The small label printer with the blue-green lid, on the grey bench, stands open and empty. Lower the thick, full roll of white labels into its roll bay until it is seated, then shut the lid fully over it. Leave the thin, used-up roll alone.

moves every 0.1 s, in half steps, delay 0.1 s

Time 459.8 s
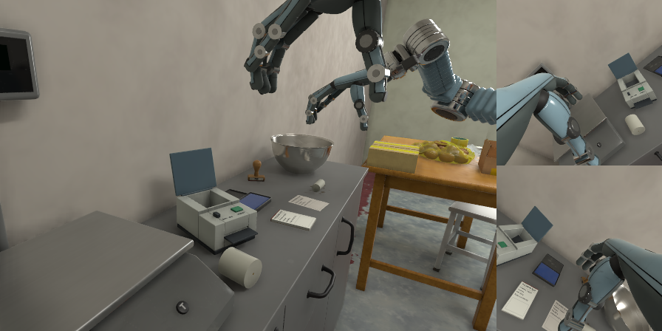C516 R552522444500600500414500551108t516523626i525655627m507655627r489656622l472656603e638507469 L517498346500600500586500449108t516477626i525345627m507345627r489344622l472344603e561503271

hold
Li499500500m500502500
Li497500500m499522502r499512503l500503502
Li494500500m498556492r499548501l502530515
Li493500500m500571471r500578477l507571508
Lm502557455r502573450l509585472
Lr501540454l504557448
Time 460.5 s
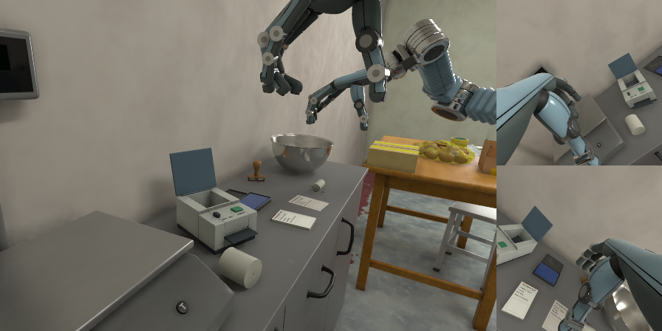C516 R552522444500600500414500551108t516523626i525655627m507655627r489656622l472656603e638507469 L517498346500600500586500449087t516477626i519345627m505402617r488397620l475382619e561503271

Li499500500r501511479l501521457
R500500500 Lt500501500m500503495r501501497l501502480
Lt500501499m500501498r501501497l501500494
Lt500500499r501501497l501500497
Lt500498500i500502500r500500496l501500498
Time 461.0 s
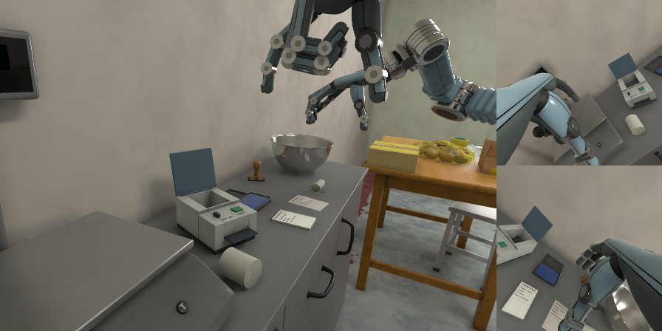C516 R552522444500600500414500551108t516523626i525655627m507655627r489656622l472656603e638507469 L517498346500600500586500449074t516478627i516345627m507431582r490436577l479440565e561503271

L500504504501496502500t500492501i500512500r500500497
L498514513501488502500t500489500i500512500
L494528522502480503500t500489500i500512500
L489540529503472505500t500488500i500512500
L489548534501466506500i500512500
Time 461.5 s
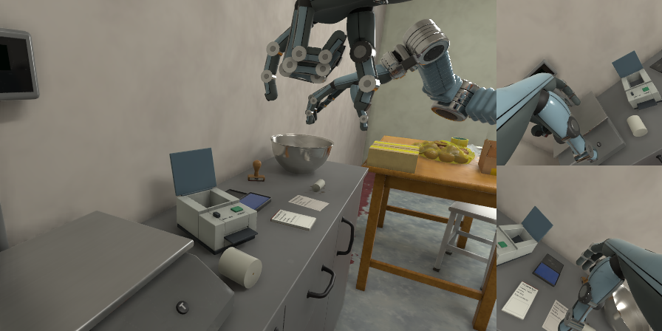C516 R552522444500600500414500551108t516523626i525655627m507655627r489656622l472656603e638507469 L517501348499600501589501454057t516467627i516356627m507431582r491437572l480439563e560504273

L488550536501464506500i500505500e474504543
L488548539501462506500i500504500e475492544
L487548537501462506500t500496499e475488549
L487550537501464506500t500495500e474492556
L487550537499464507500t500495500e474494563
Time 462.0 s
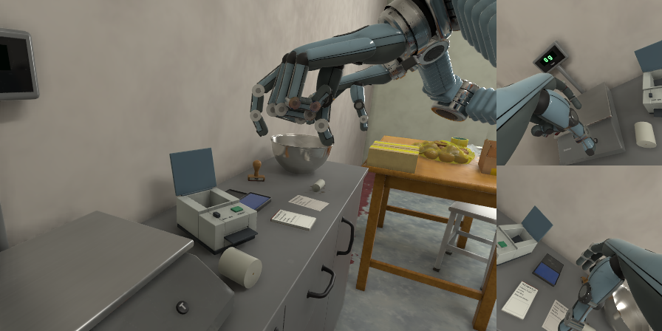C516 R552523444500600500414500551108t516523626i525655627m507655627r489656622l472656603e638507469 L512515358493600501599507489041t516457628i516370627m507431582r491437572l480440563e553503284

L488550536499464507500t499500500i500501500e475496574
L489550538499464507500t500499500i500503500m500501497r500500497l500500498e479490576
L489552541499464507500t500498500i500499500m500501500r500500499l501500500e485474580
L488552539498464508500t500497500i500499500l501500501e493456585
L487550537497464506500e498456591
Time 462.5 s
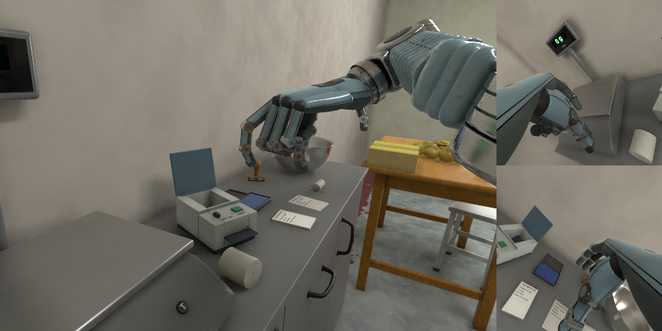C516 R552523444500600500414500551108t516523626i525655627m507655627r489656622l472656603e638507469 L509528368487599498597513520037t516454628i516372627m507431581r491437571l479439561e547500305

L487550537497462506500e503466599
L487550537497462506500e508480603
L487550537497464506500e512496603
L486558533496464505500e515518600
R502498499 L485568527496464505500e519532595
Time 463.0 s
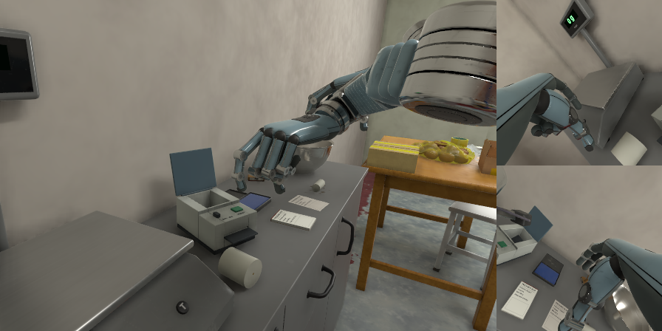C516 R552522444500600500414500551108t516523626i525655627m507655627r489656622l472656603e638507469 L504543379483598488581521555035t517452628i516371627m507431582r491437572l480439562e548493332

L484582516498468504500e521538582
L484590500499472503500e520542567
L488580491501480502500e515536547
L490558490500488500500e512522530
L496532493500494500500e508510518
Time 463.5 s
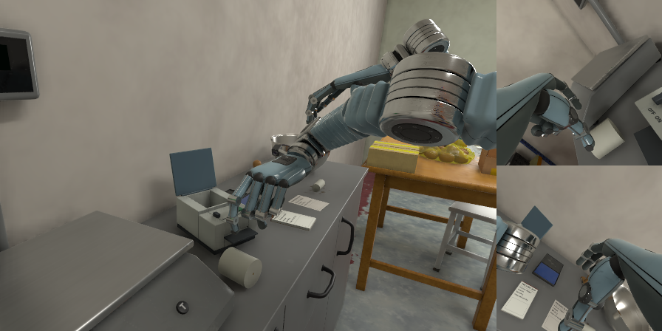C516 R552522444500600500414500551108t516523626i525655627m507655627r489656622l472656603e638507469 L500564382484597481561525575035t517452628i516371627m507431582r491437572l480439562e553503353

L499512498
hold
L501500497
hold
hold
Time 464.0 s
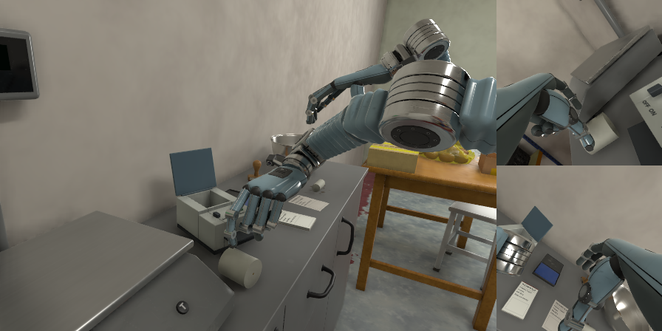C516 R552522444500600500414500551108t516523626i525655627m507655627r489656622l472656603e638507469 L499569381485597480559525577035t517452628i516371627m507431582r491437572l480439562e554504355

L499506498
L495520496
L494530494502500499500
L493534492
L495530491
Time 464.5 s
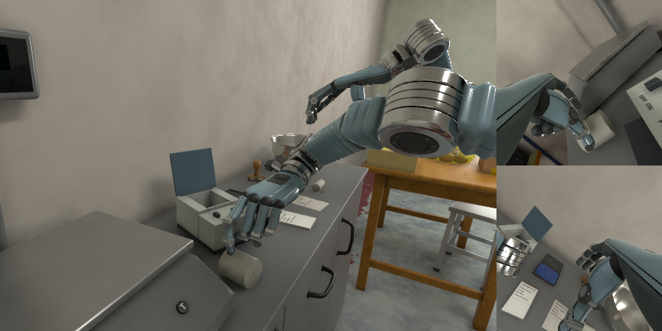C516 R552522444500600500414500551108t516523626i525655627m507655627r489656622l472656603e639507469 L498572380485597481560524577035t517452628i516371627m507431582r491437572l480439562e554507355

L496526493t500499500i500501500
L498520497t500495500i500505500
L498518497
L498512497t499495500i500505500
Lt499495500i500505500
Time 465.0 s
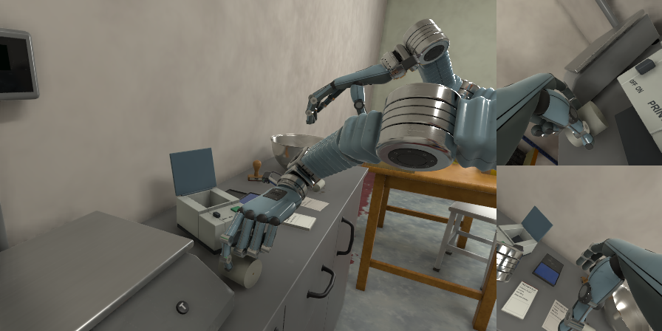C516 R552522444500600500414500551108t516523626i525655627m507655627r489656622l472656603e639507469 L497579379485597481560524577030t517449628i516375627m507431581r491437572l480439562e554512355

Lt499495500i500505500
Li500500501
Lt500496499i500499500
hold
Lt499501500
Lt499498500i500506500m500501499r500500498l500500499
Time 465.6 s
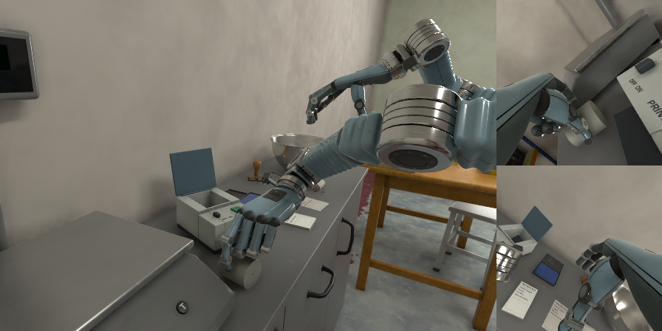C516 R552522444500600500414500551108t516523626i525655627m507655627r489656622l472656603e639507469 L497579379485597481560524577023t517442628i516376627m507431581r491437572l480439562e554512355

Lt499494500i501512500m500501496r500501496l501500497
Lt500490499i502515499l501500496
Lm501501496r500500496l501500496
L502492499500504500500t500489499i501515499m501501496r500500496l501500497
L502472499500508500500m501501496r499500496l501500497
L500444500498514501500r499500496l500500497
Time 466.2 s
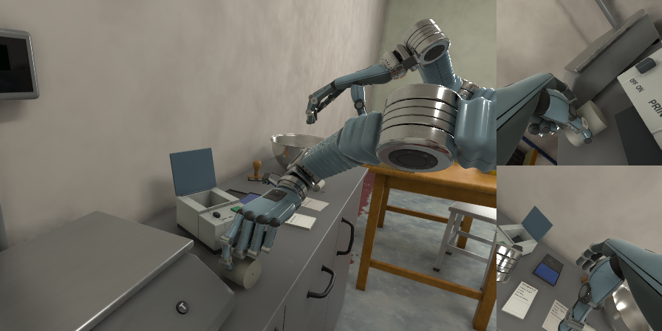C516 R552522444500600500414500551108t516523626i525655627m507655627r489656622l472656603e638507469 L497579378485597481560524576020t517441627i517379627m507431579r491438567l480439557e553511354

L500420500498520501500t499489499i501512499m500501496r499500496l500500497e492426465
L501414502498526501500t499488498i501510499m500501496l500500497e493420460
L500418504498528501500t499488499i501509499m500501496r500499497l500499498e497428458
L497442506498522501500t498497500i499502502m500501505r500498510l501500509
L498474504i499503502r500498510
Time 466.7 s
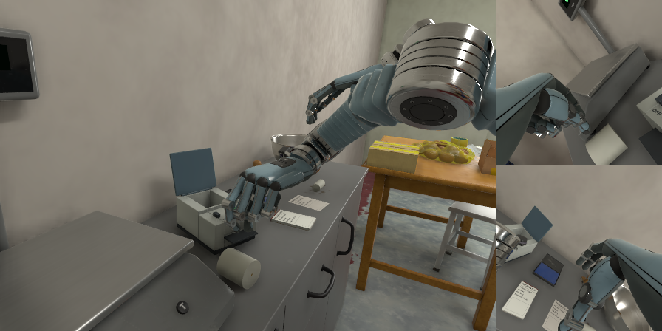C516 R552522444500600500414500551108t516523626i525655627m507655627r489656622l472656603e639507469 L497562379481597483573526564000t518427626i518398626m506430577r491439562l479439553e551494345

L501498502500502500500t497504500i499504501
L500502500t497497500i500505500
Li501506500
L502498499t498497500
Lt498500499i499497499
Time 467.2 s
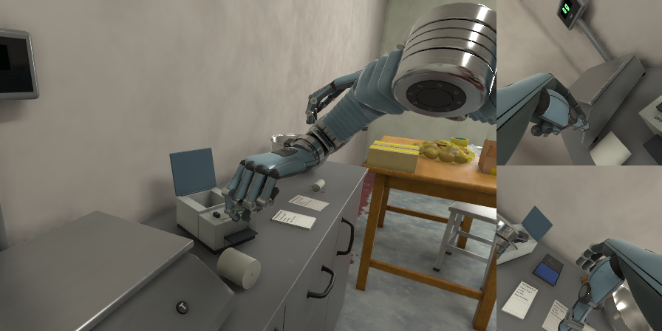C516 R552522444500600500414500551108t516523626i525655627m507655627r489656622l472656603e639507469 L497557380479596484577526558000t518423627i517400628m506433580r491437571l479439562e552491343

L502504499500498500500t498508501i498483499
L502510499502494499500t498522502i499476501
L503514501502492499500t498525502i499474500
L501514502502492499500t499518501
L502514499501492497500t500511500
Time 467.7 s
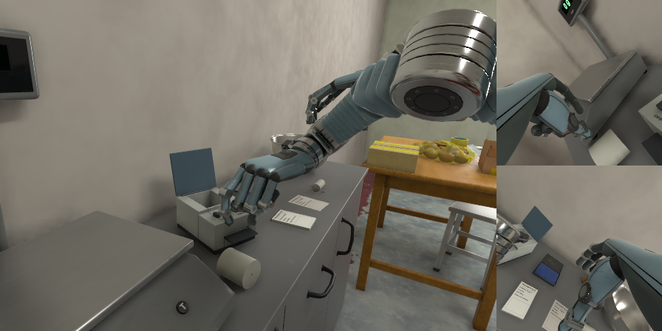C516 R552522444500600500414500551108t516523626i525655627m507655627r489656622l472656603e639507469 L497558380480597484575525561018t517439628i516378629m507432582r491437571l479439562e552493344

L502514499501492497500t499508498
L502512499502492499500t500502498
L502512499502492499500
L502514499502492499500t500499500
L502514499502492499500
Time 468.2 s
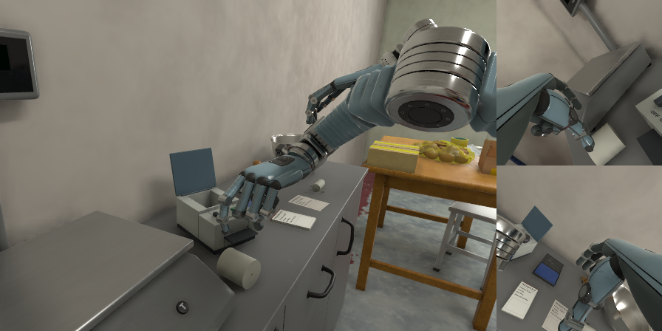C516 R552522444500600500414500551108t516523626i525655627m507655627r489656622l472656603e639507469 L497562380483597484570523567035t516452628i516370628m507431582r491437571l479439562e552497347

L503514501502492499500
L502512499502492499500
L502512499500492500500
L502514499502492499500
L503514501502492499500
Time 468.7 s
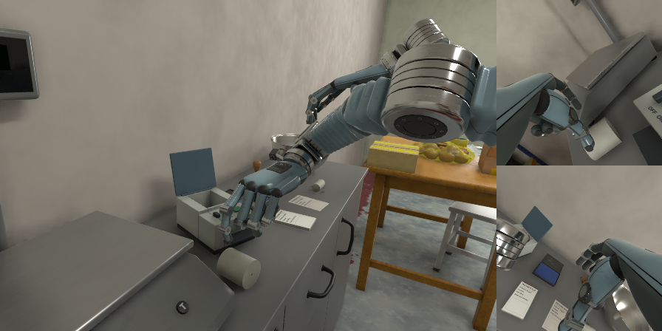C516 R552522444500600500414500551108t516523626i525655627m507655627r489656622l472656603e639507469 L498566379485598484565522572035t516452628i516370628m507431582r491437571l479439562e552501350

L502512499502492499500
hold
hold
hold
hold
L498514497
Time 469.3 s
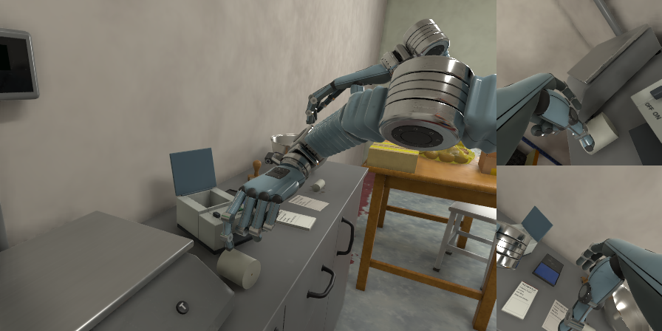C516 R552522444500600500414500551108t516523626i525655627m507655627r489656622l472656603e639507469 L498569380487598484561521576035t516452628i516370628m507431582r491437571l479439562e553503352

L495528496
L494534494
L496534493
L497530495500500500500
L498522497
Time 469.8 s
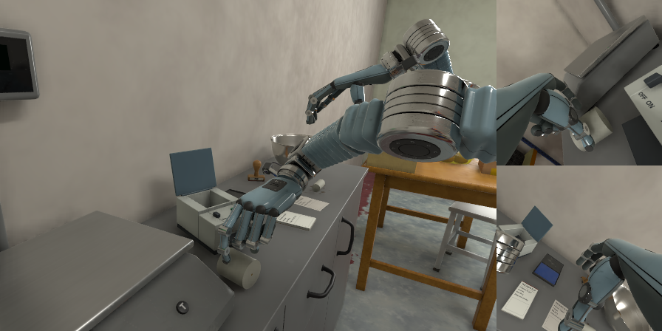C516 R552522444500600500414500551108t516523626i525655627m507655627r489656622l472656603e639507469 L497575378487598484561521576035t516452628i516370628m507431582r491437571l479439562e552508352

L498518497e502506508
L498516497500500500500e502506508
L499510498
Lm501500500
Lt500496500i500505500
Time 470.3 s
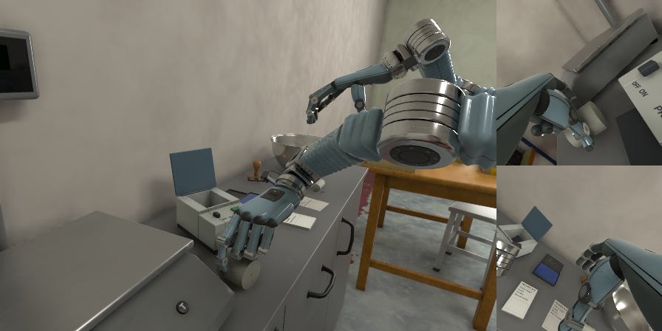C516 R552522444500600500414500551108t516523626i525655627m507655627r489656622l472656603e639507469 L496579378487598484561521576035t516452628i516370628m507431581r491437571l479439562e553510353

Lm500500501
Li500505500
Lt499496500i500505500
Li500505500
Lt499496500i500505500
Li500499500
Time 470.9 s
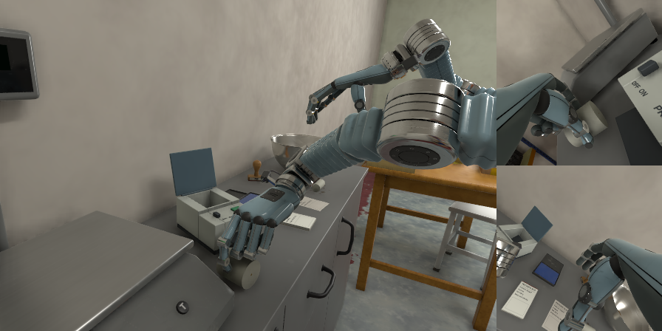C516 R552522444500600500414500551108t516523626i525655627m507655627r489656622l472656603e639507469 L496579378487598484561521576026t516447628i516378628m507431581r491437571l479439562e553510353

Lt500497500i500499500
Lt500497499
Lt500500499i501503500
Lt500496500i501510500m501501498r500500497l501500498
Lt500491500i502516499m501501496r500501496l501500496
Lt500489500i502516498
Lt500487499i502517498m500501496r500500496l501500497
Li501517498m500501496r500500496l501500497
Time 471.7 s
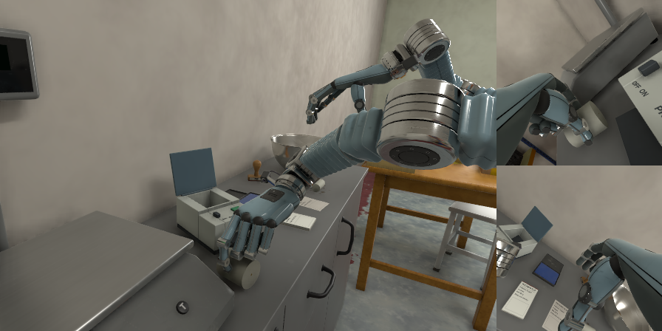C516 R552522444500600500414500551108t516523626i525655627m507655627r489656622l472656603e639507469 L496579378487598484561521576022t517444628i517380627m507430579r491437568l480439559e553510353

Lr499500496l500500497
L502508499m501501496r499500496l500500497
L502500499
L503486501r500500496l500500497
L503472501
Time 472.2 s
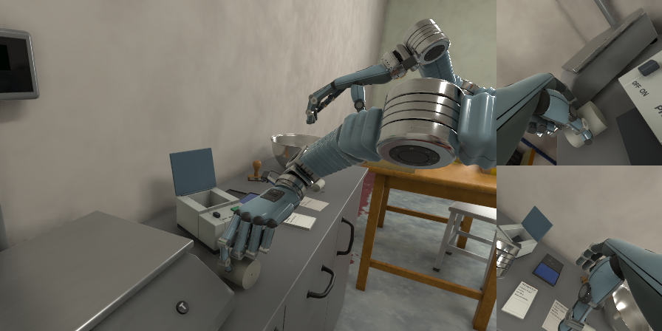C516 R552522444500600500414500551108t516523626i525655627m507655627r489656622l472656603e639507469 L496579378487598484561521576022t517443628i516380627m507430578r490438562l479439554e553510353

L503464501t499487499i502517498m500501496r500499497l500499497
L503476501t498487499i501512499m500501496
L500490500t498493499m500501496r499498499l501499499
Lt499490498i500509499m501501496r499498500l501500501
Lt498499500i499503502m501501505r500500513l502502512
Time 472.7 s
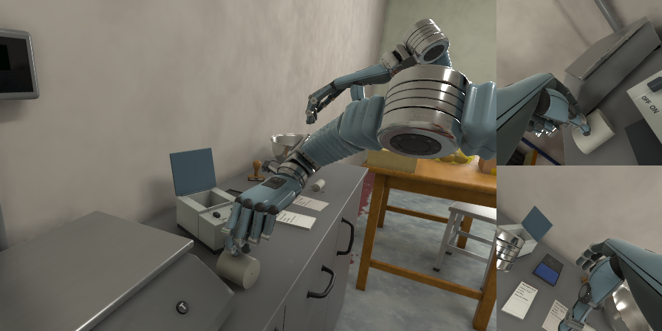C516 R552522444500600500414500551108t516523626i525655627m507655627r489656622l472656603e639507469 L497573378487598484561521576000t518429627i518398626m506430576r490437559l479437551e552506352

L500498500t498499500i500503502
Lt497501500i500503501
Lt497494499i500505500
Li500505500
Li501505500
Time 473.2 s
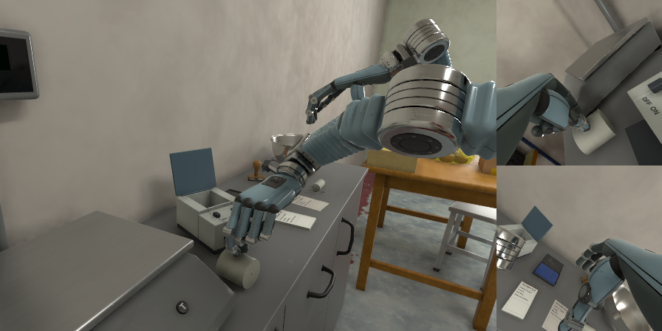C516 R552522444500600500414500551108t516523626i525655627m507655627r489656622l472656603e639507469 L497573378487598484561521576000t519422626i517401628m507432580r491437571l480440563e552506352

L501496502t497505501i499487499
L503488505500496500500t497519501i498473499
L504480507500494500500t497530502i498469501
L505478509500494500500t498537500i500468499
L506482506500496500500t500532501i501468500
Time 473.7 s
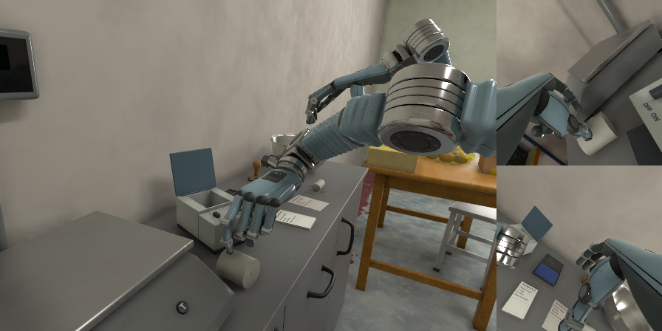C516 R552522444500600500414500551108t516523626i525655627m507655627r489656622l472656603e639507469 L497570379488598483559521578026t516444629i516373628m507431581r491437571l480440563e553505353

L504490502t500526498
L500496500i500489499
Lt500506498
Lt500503499
hold
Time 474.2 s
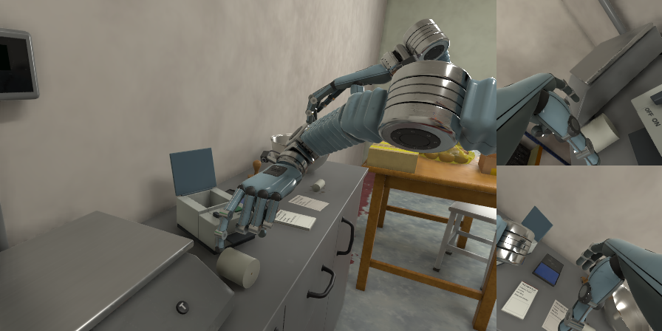C516 R552522444500600500414500551108t516523626i525655627m507655627r489656622l472656603e639507469 L498568380488598483558521579071t516475627i516345627m507431581r491437571l480440563e554505354

Lt500504499
Lt500502499i502500500m499498508
Li505500500m498486527
Lt500499500i508500500m498455544
Li507500500m501423535
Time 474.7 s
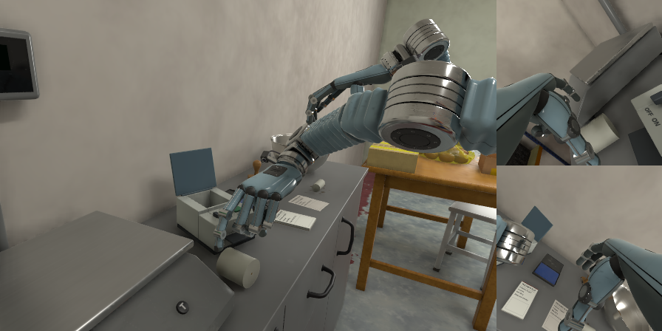C516 R552522444500600500414500551108t516523626i525655627m507655627r489656622l472656603e639507469 L498568380488598483558521579074t516477627i519345627m506428593r491437571l480440563e554505354

Lm501432515
hold
Lm501486497
hold
Lm500498500
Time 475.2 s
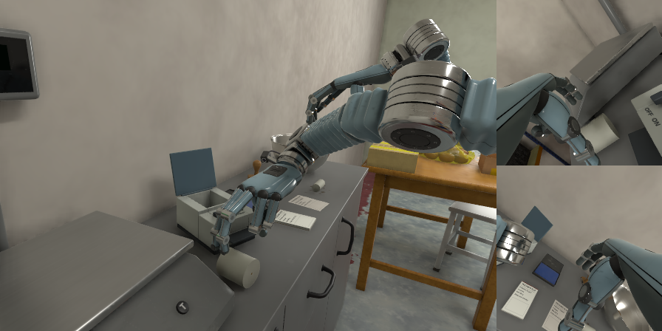C516 R552522444500600500414500551108t516523626i525655627m507655627r489656622l472656603e639507469 L498568380488598483558521579108t516478627i525345627m507347627r491437571l480440563e554505354

hold
L502502499t500493500i500507500m500508500
L499512498500498500500t500491502i500512500m500512500
L498522497t500489501i500512500m500512500
L497528495t500490500i500512500m500512500
L497528495t500488500i500511500m500512500
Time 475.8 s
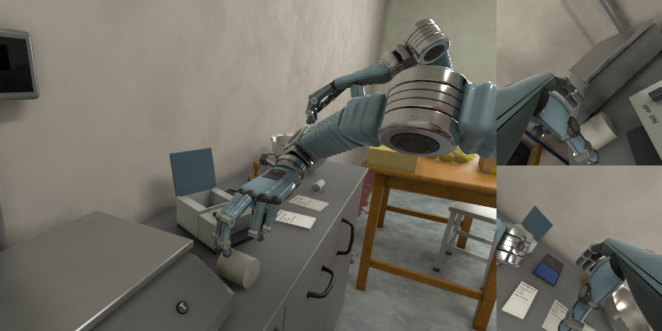C516 R552522444500600500414500551108t516523626i525655627m507655627r489656622l472656603e639507469 L497571380488598483557521579096t516469628i525357627m507356627r491437571l480440563e554507354

L497526495t500492500i500505500m500505500
L498524497i500503500m500504500
L498522497t500495499
L497520495t500496500i500502500
L497520495t500498500i500503500m500502500r500500499l500500499
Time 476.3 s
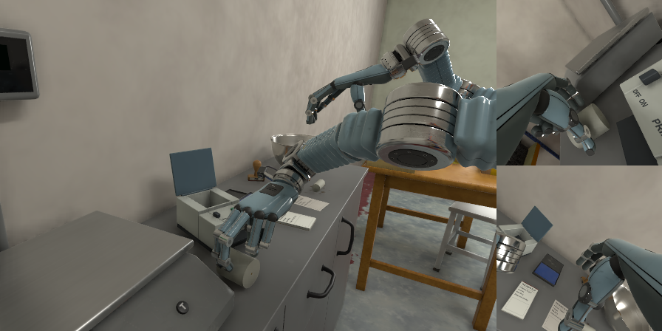C516 R552522444500600500414500551108t516523626i525655627m507655627r489656622l472656603e639507469 L496578379488598483557521579074t516457628i525367627m507367627r491437571l480440563e554512355

L498518497t500501500i500501500m500501500r499500500
L499510498t500499500m500499500l501500500
Li500499500m500499500r500500501
Lt500499500i500501500m500501500
Lt500496500i500505500m500505500
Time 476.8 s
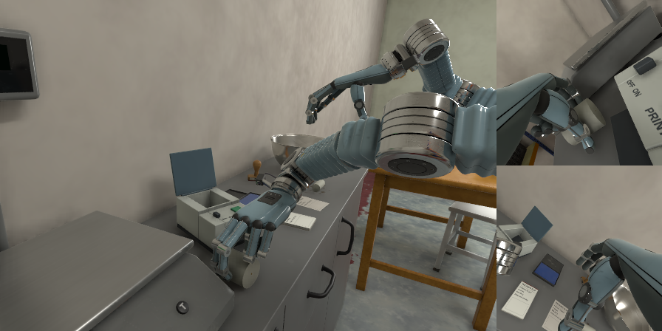C516 R552522444500600500414500551108t516523626i525655627m507655627r489656622l472656603e639507469 L496581378488598483557521579070t516454628i525368627m507368627r490437571l479440563e554514355

Lt500496500m500505500
Lt500496500i500505500m500505500
Lt500495500i500505500m500505500
Li500505500m500505500
Lt500501500i500505500m500505500
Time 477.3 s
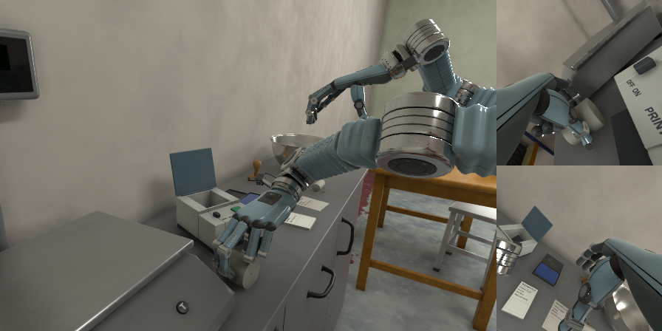C516 R552522444500600500414500551108t516523626i525655627m507655627r489656622l472656603e639507469 L496581378488598483557521579057t516449628i525376627m507375627r491437572l479440563e554514355

Lt500499500i500501500m500501500
Lt500494500i500503500m500503500r500500497l501500497
Lt500489500i500505500m500505499r500500496l501500496
Lt500489500i500506500m500506499
Lt500490500i499508500m500508499r500500496l501500496
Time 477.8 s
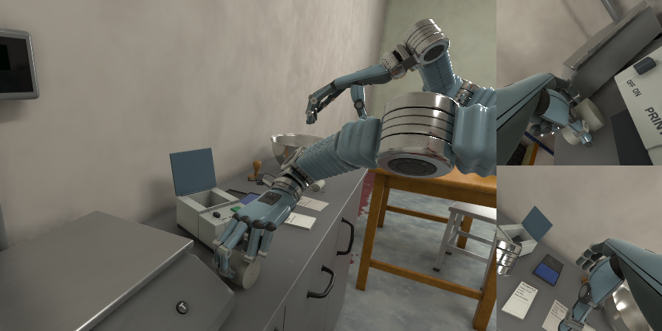C516 R552522444500600500414500551108t516523626i525655627m507655627r489656622l472656603e639507469 L496581378488598483557521579053t516446628i526377627m507377627r491437568l480440560e554514355

Li499509500r499500496
Lr499500496l501500497
Lr499500496l500500497
hold
L502494499500502500500r500500496l500500497
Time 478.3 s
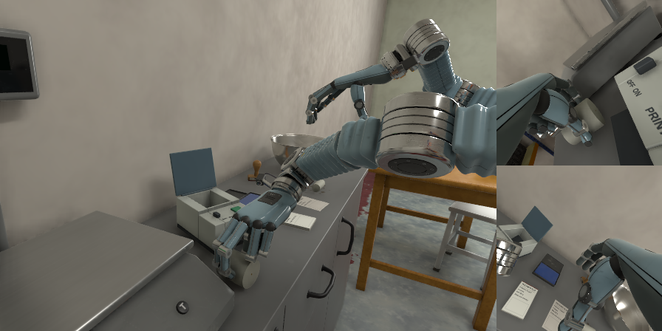C516 R552522444500600500414500551108t516523626i525655627m507655627r489656622l472656603e639507469 L496581378488598483557521579052t516445628i525377628m507377627r491438563l479439556e554514355

L503482501498504501500
L501472502498506501500r500499497l501499497
L502468503498506501500e498470497
L504470502498506501500
L504472502498506501500r499498499l500499499
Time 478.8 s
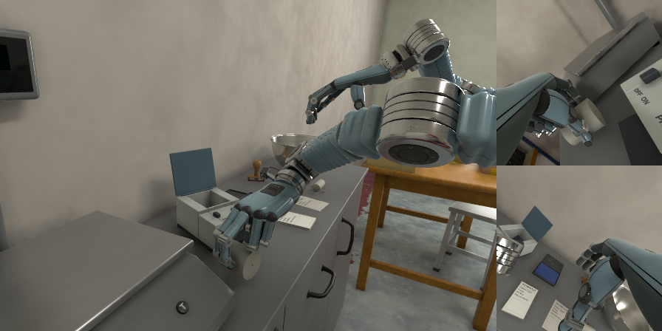C516 R552522444500600500414500551108t516523626i525655627m507655627r489656622l472656603e639507469 L496576378486597483561522576051t516445628i525377628m507377627r491437559l479438551e553510353

L502480499
hold
hold
L500498500500502500500
L503486501498508501500
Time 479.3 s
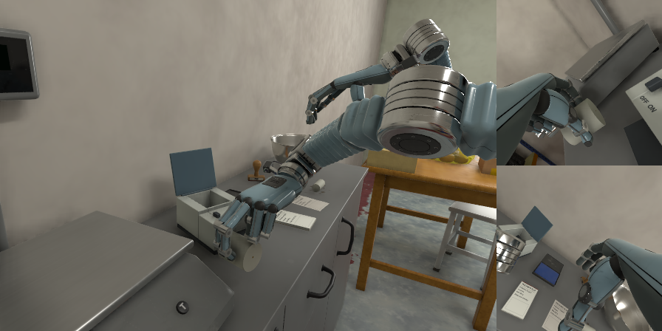C516 R552522444500600500414500551108t516523626i525655627m507655627r489656622l472656603e639507469 L496573379486597482562523575051t516445628i525377628m507377627r490436558l478437551e553506352

L502470499498514504500
L502454499496520505500
L503446501494526506500
L502446503493528508500
L498452505495528507500e500452472
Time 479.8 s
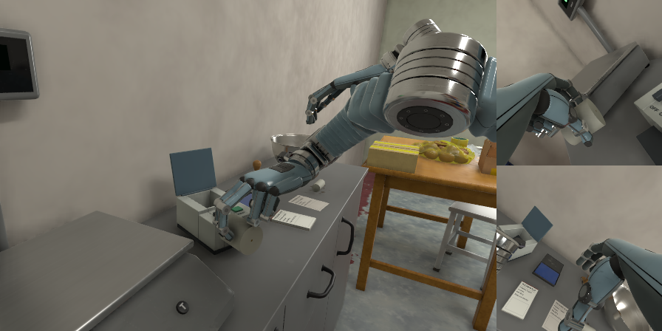C516 R552522444500600500414500551108t516523626i525655627m507655627r489656622l472656603e639507469 L496563379478596482574528561051t516445628i525377628m507377627r490436558l478437551e551498346

L497460511495530507500
L495468516495532507500
L494478522496532509500
L489484529496534509500
L486492533496534509500t502492500
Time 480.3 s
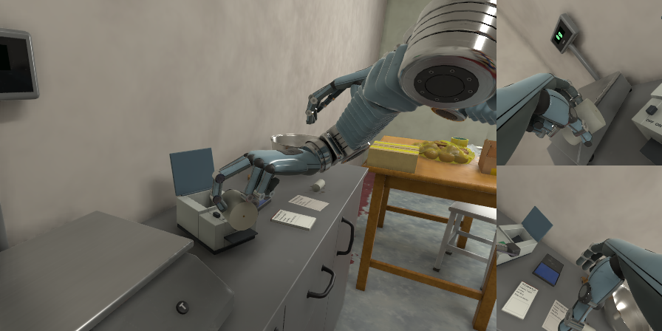C516 R552522444500600500414500551108t516523626i525655627m507655627r489656622l472656603e638507469 L494554383466593486586537536051t516445628i525377628m507377627r490436558l478437551e551488340

L486498536497534511500e501492493
L484500537500536512500e500496496
L485500538500536512500
L484502537500536512500
L484500537501536511500
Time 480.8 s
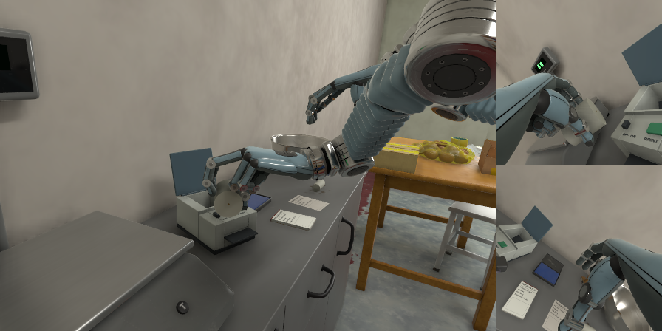C516 R552522444500600500414500551108t516523626i525655627m507655627r489656622l472656603e639507469 L490553393455589495589546508051t518445628i525378628m507378627r490436558l478437551e551487337

L484500537501536511500
L483500535501536511500
L483502535503536510500e489520469
L483500535506536510500t499491499e487526466
L480498534506534510500e491522475
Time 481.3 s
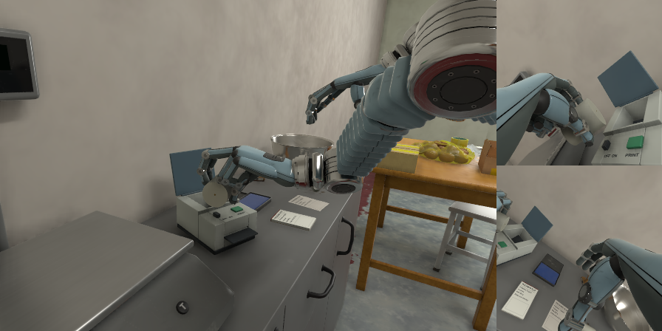C516 R552522444500600500414500551108t516523626i525655627m507655627r489656622l472656603e638507469 L485554405447584514580555477051t518445628i525378628m507378627r490436558l478437551e549490331

L480498534506534510500
L481500536508536509500
L479500537508536509500e489544472
L479500535508536509500
L478500533509536508500
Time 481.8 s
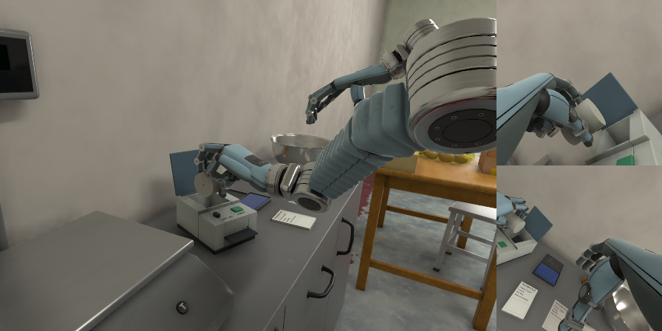C516 R552522444500600500414500551108t516523626i525655627m507655627r489656622l472656603e639507469 L479554416448578536563563455052t516445628i525378628m507377627r490436558l478437551e546498326

L479506535509532508500
L481516536509524508500e497574506
L484524532509514508500e501578511
L487526521508504507500e504568519
L493516511506500503500e503540514
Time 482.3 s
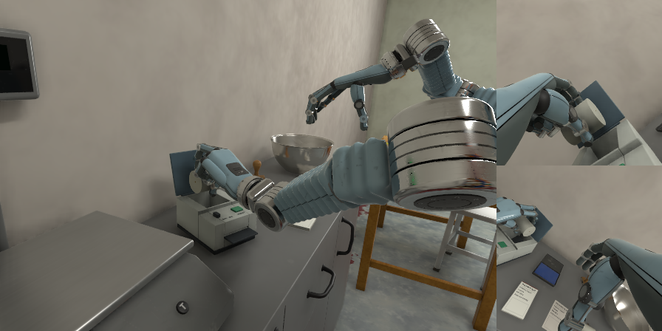C516 R552522444500600500414500551108t516523626i525655627m507655627r489656622l472656603e639507469 L475558426453571552547570447052t516445628i525378628m507377627r490436558l478437551e545514326

Le499516507
L500498500
hold
L500498500
L500508500499500498500
L500518500e502518499
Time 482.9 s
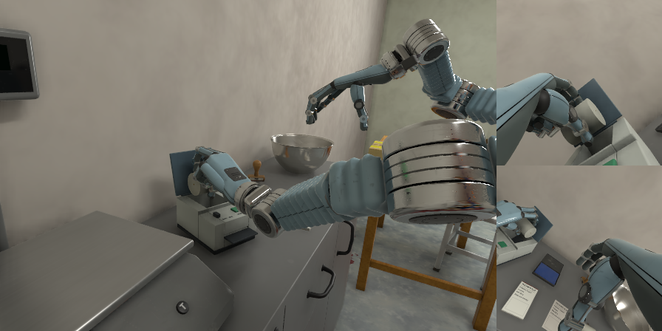C516 R552522444500600500414500551108t516523626i525655627m507655627r489656622l472656603e639507469 L474559428452570553547572448052t516445628i525378628m507377627r490436558l478437551e546519327

L498522501496500498500e502522499
L498520501496502498500e503520501
L501516502499502498500e503516501
L501516502498500497500e503516501
L501514502e502514499
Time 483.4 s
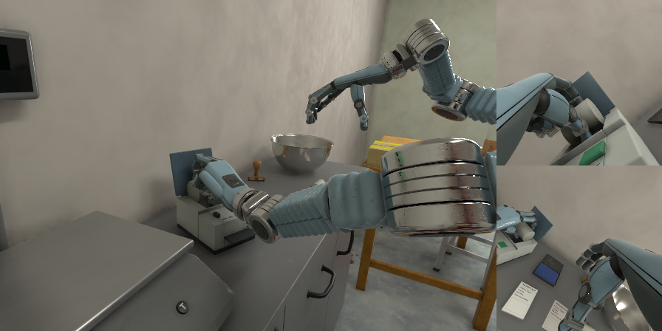C516 R552522444500600500414500551108t516523626i525655627m507655627r489656622l472656603e639507469 L473564428454572552548570446052t516445628i525378628m507377627r490436558l478437551e546524328

L500508500497500499500e502512499
hold
L500500500
hold
hold
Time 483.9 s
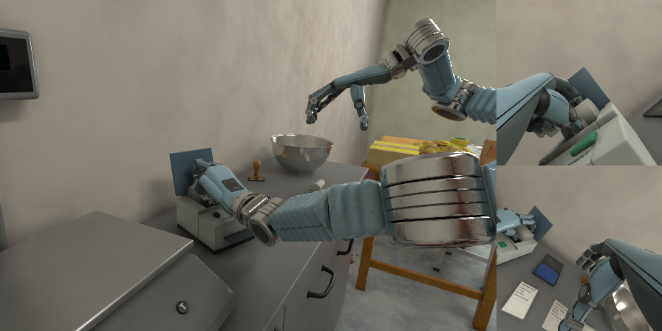C516 R552522444500600500414500551108t516523626i525655627m507655627r489656622l472656603e639507469 L474567428455574551549568445052t516445628i525378628m507377627r490436558l478437551e547526328

hold
hold
L500496500
L502496499
hold
hold
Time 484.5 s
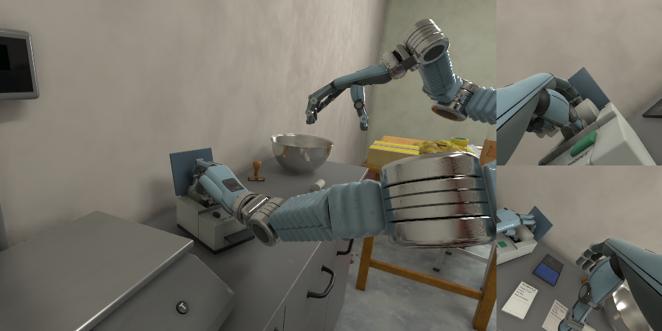C516 R552522444500600500414500551108t516523626i525655627m507655627r489656622l472656603e639507469 L474567428455574551549568445052t516445628i525378628m507377627r490436558l478437551e547526327

Lt501491500i499508499
hold
Lt501496500i500504500m500504500
Lt499500500i501500500m500500501
Lt499502500i500498500m500498500
Lt500503500i500497500m500497499
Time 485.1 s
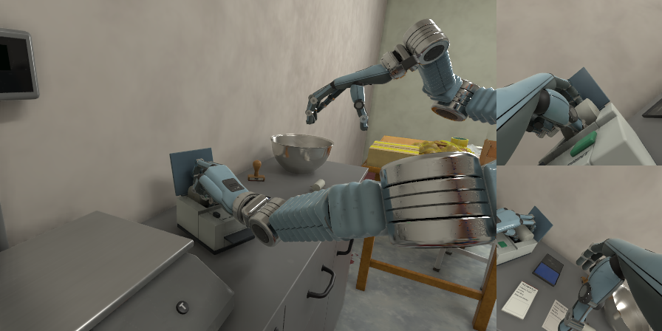C516 R552522444500600500414500551108t516523626i525655627m507655627r489656622l472656603e639507469 L474567428455574551549568445053t517446628i526377628m507377628r490436558l478437551e547526327

Lt500502500
Lm500498500
hold
L500500500
Lr501500500l499500500
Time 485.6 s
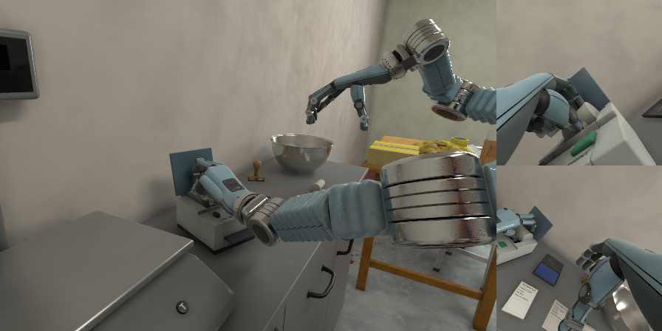C516 R552522444500600500414500551108t516523626i525655627m507655627r489656622l472656603e639507469 L474567428455574551549568445060t516450628i526374628m507374628r490436558l478437551e547526327

L500500500
hold
L502498499499500498500
L502498499498500497500
L502498499496500498500
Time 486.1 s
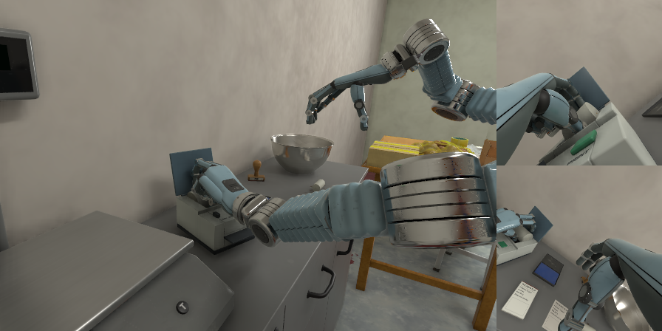C516 R552522444500600500414500551108t516523626i525655627m507655627r489656622l472656603e639507469 L474567428455574550549567445060t516450628i526374628m507373628r491436558l477438551e547526327

L502500499496500498500r499500500
L502498499496500498500t500498500
L502498499498500497500
L502498499496500498500
L502500499496500498500
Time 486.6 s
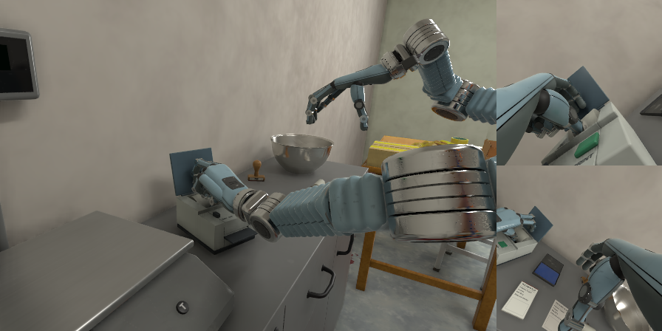C516 R552522444500600500414500551108t516523626i525655627m507655627r489656622l472656603e639507469 L474567428457576548551565443060t516450628i526374628m507373628r490436558l477438551e546524326

L501500497496500498500
L502498496495500496500
L503496498494500494500
L503492498495500496500
L502486496496500498500
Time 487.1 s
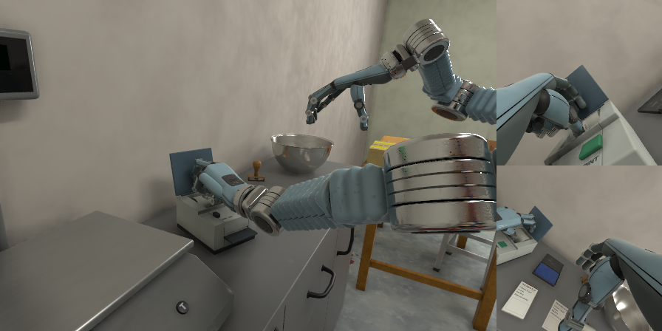C516 R552522444500600500414500551108t516523626i525655627m507655627r489656622l472656603e639507469 L475567427460580545553561441059t516449628i526374628m507373628r490436558l477438551e546521326

L502480496496500498500
L502474499495500496500t501500500
L500458504494500494500t500501500
L498434508491496492500i500499500m500499500r501502504l501501504e502420512
L501424513489490488500r501501508l501500504e510394534
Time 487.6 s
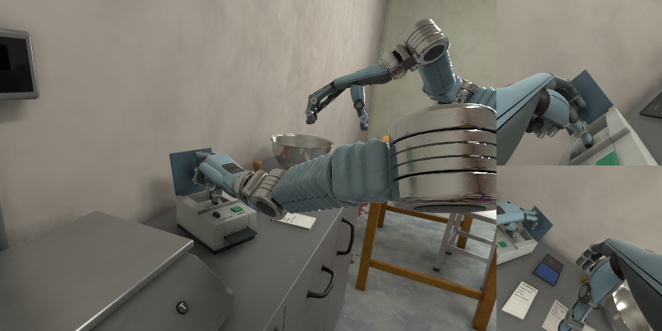C516 R552522444500600500414500551108t516523626i525655627m507655627r489656622l472656603e639507469 L475561427463583541555555438059t517449628i526374628m507373628r490436558l477438551e545513325

L504426519489480488500r500501506l501501505e525380560
L502436524486474487500r500500504l502502505e536388576
Re500500500 L494442526486472487500r499500503l502502505e545412583
L490456526489480488500l502500505e540446574
L483474526491490492500r499500503l501500502e527482565
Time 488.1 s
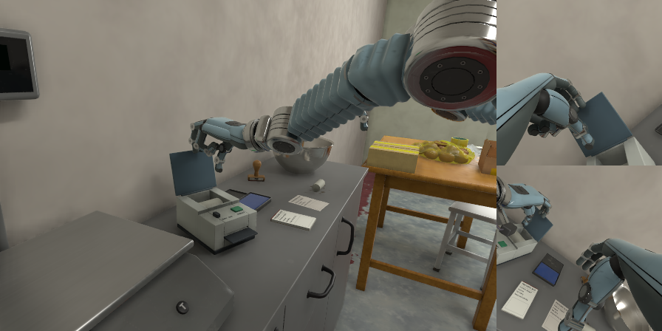C516 R552522444500600500414500551108t516523626i525655627m507655627r489656622l472656603e638507469 L475543432468591526572541444060t516449628i526373628m507373628r491438566l479440559e552486340

L485490522494498494500r500500503l501499502e516502544
L493496511r500500503e506504522
L499498503r500499502e501502506
Ll501500501e501500502
hold
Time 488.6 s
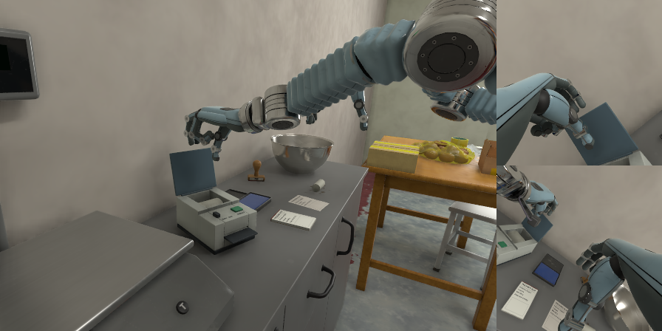C516 R552522444500600500414500551108t516523626i525655627m507655627r489656622l472656603e639507469 L472540436471593521576536445060t516449628i526373628m507373628r491437571l479439562e556484349

Lr500500501
Le495506491
Le486516483
L499502498e480524477
Le481530474
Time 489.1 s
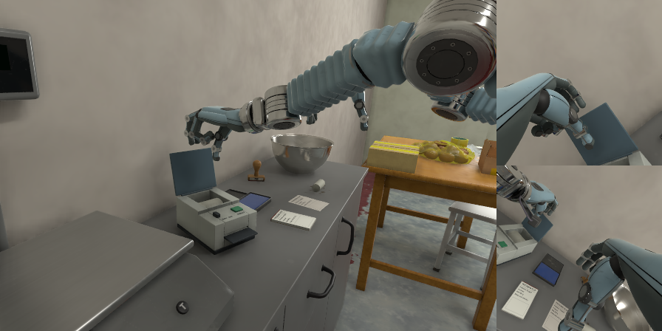C516 R552522444500600500414500551108t516523626i525655627m507655627r489656622l472656603e639507469 L472540436471593521576536445060t516449628i526373628m507373628r491437572l480439563e555486347

Le482532471
L502496499500500500500e481536474
L502498499e483540478
Le485542481
Le487544482
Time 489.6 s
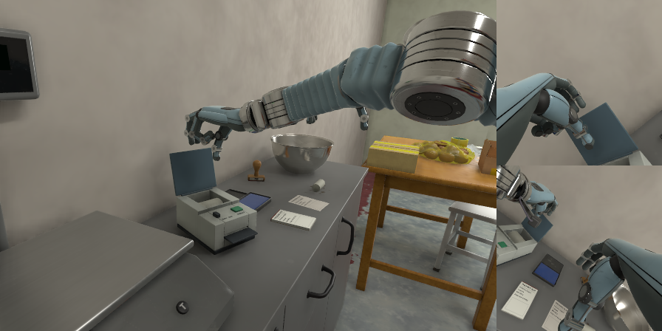C516 R552522444500600500414500551108t516523626i525655627m507655627r489656622l472656603e639507469 L472540436471594521576535445060t516449628i526373628m507373628r491437572l480440563e550494341

Le488548484
Le491544489
Le493546492
Le495548496
Le497550499
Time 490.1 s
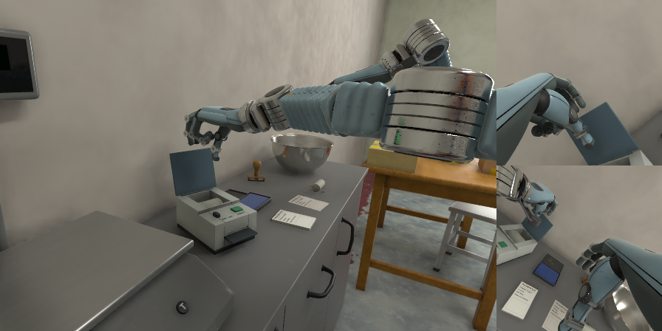C516 R552522444500600500414500551108t516523626i525655627m507655627r489656622l472656603e639507469 L472540436471594521576535445060t516449628i526373628m507373628r491437572l480440563e547506337

Le501550502
Le503550505
Le505550509
Le509550511
L492498507499500498500e510528526
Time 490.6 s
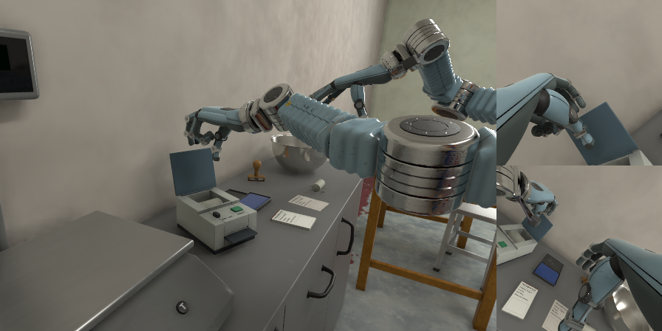C516 R552522444500600500414500551108t516523626i525655627m507655627r489656622l472656603e639507469 L472540436472594521576535445060t516449628i526373628m507373628r491437572l480440563e548520338

L481496520493500492500
L482508524491500489500
L488524519492498491500
L496536505494498494500
L506532490495500496500
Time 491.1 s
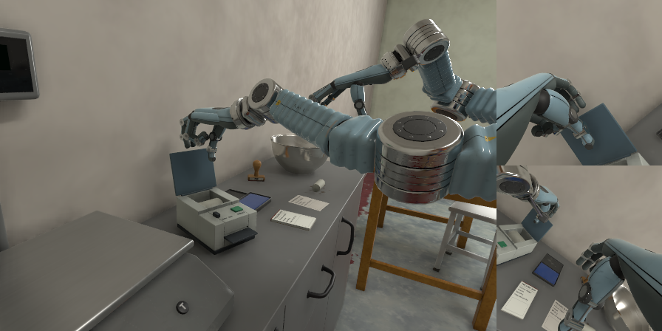C516 R552522445500600500414500551108t516523626i525655627m507655627r489656622l472656603e639507469 L469543439478596515578526444060t516449628i526373628m507373628r491437572l480439563e552519350

L516518479496500493500
L524498473495500491500
L532488463491500489500
L540488457489500485500
L543494450486500480500
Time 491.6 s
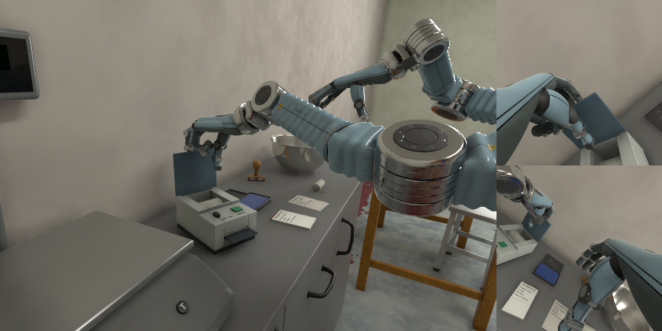C516 R552522444500600500414500551108t516523626i525655627m507655627r489656622l472656603e638507469 L473547435484598511580519443060t516449628i526373628m507372628r491437572l480439563e549522343

L543504450485500478500
L542516453485500478500
L538530458485500478500
L530540464484500477500
L525546472485500478500
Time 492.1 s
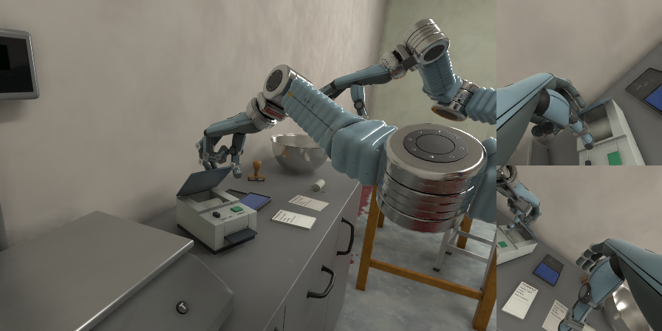C516 R552522444500600500414500551108t516523626i525655627m507655627r489656622l472656603e639507469 L485549421501600499582499442060t516449628i526373628m507372628r491437572l480439563e547522333

L519546480487502482500
L509538488490502487500e501500506
L503530494493500492500
L502526496495500496500
L503526498498500497500
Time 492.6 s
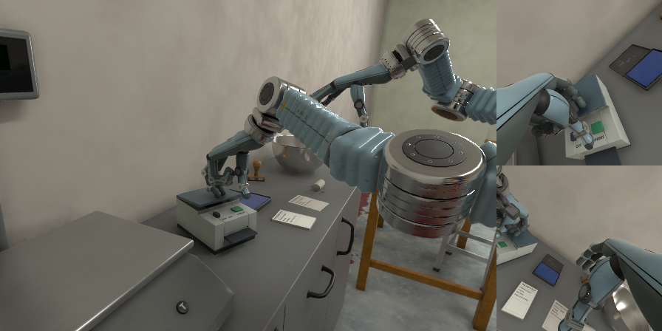C516 R552522444500600500414500551108t516523626i525655627m507655627r489656622l472656603e639507469 L490560415517598488579480443060t516449628i526373628m507372628r491437572l480439563e547523333

L502528499497500495500
L502526499
L503526498
Li500498501
L504526495495500496500
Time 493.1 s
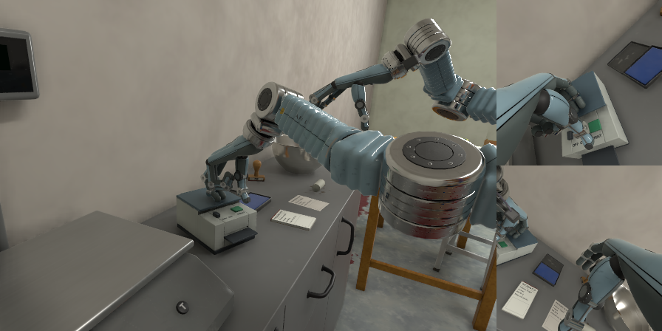C516 R552522444500600500414500551108t516523626i525655627m507655627r489656622l472656603e639507469 L490563415518598488579479443059t516449628i525374626m507374627r491437572l480439563e547524334

hold
L502514496i500497502m500498501
L502492496
L503462489t500512499i501484501m500486500
L502426476t500519500i500473498m500476499
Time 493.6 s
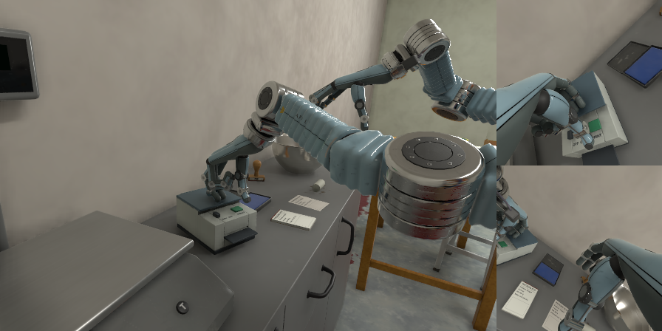C516 R552522444500600500414500551108t516523626i525655627m507655627r489656622l472656603e639507469 L490562415519597487579477443061t516449628i525372628m507372628r491437572l480439563e547523334

L506406462t500521500i500476499m500476500
L506408450i500488500
R500500500 L504426454t500512498m500495500
L503446464t500508498
L502468478
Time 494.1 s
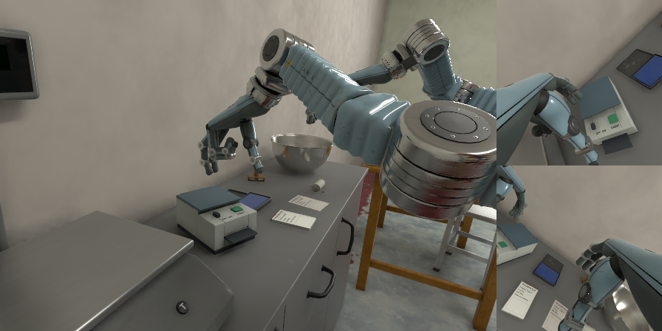C516 R552522444500600500414500551108t516523626i525655627m507655627r489656622l472656603e639507469 L491543406519597486579477443108t516472628i526344628m507345628r491437572l480439563e545514327

L502486492t500501499
hold
hold
R501500497
hold
hold
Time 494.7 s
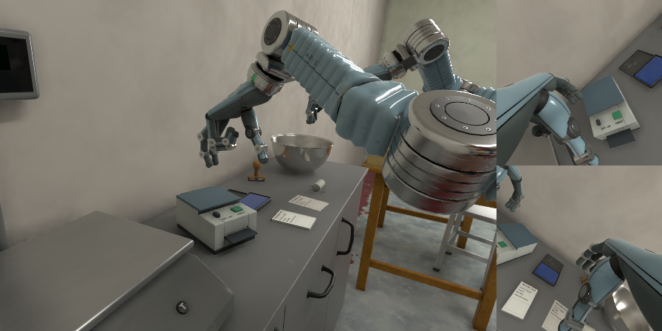C516 R552522444500600500414500551108t516523626i525655627m507655627r489656622l472656603e639507469 L492537402520597486579476443108t516476626i526345628m507345628r491437572l480439563e545512325

L500502500
hold
hold
hold
hold
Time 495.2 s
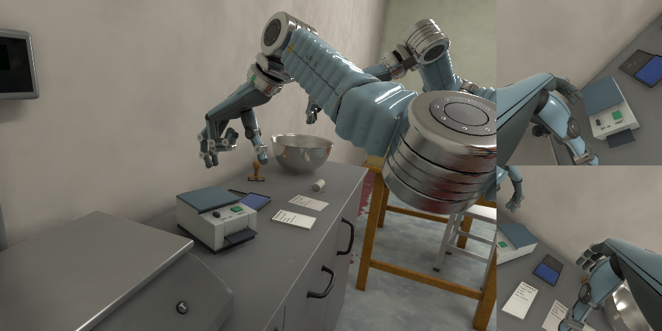C516 R552522444500600500414500551108t516523626i525655627m507655627r489656622l472656603e638507469 L492537402520597486579476443108t516476626i526345628m507345628r491437572l480439563e545512326

hold
hold
hold
hold
hold
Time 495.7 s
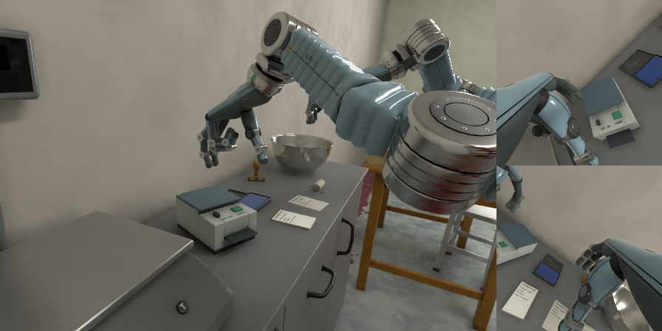C516 R552522444500600500414500551108t516523626i525655627m507655627r489656622l472656603e638507469 L492537402520597486579476443108t516476626i526345628m507345628r491437572l480439563e545512326

done
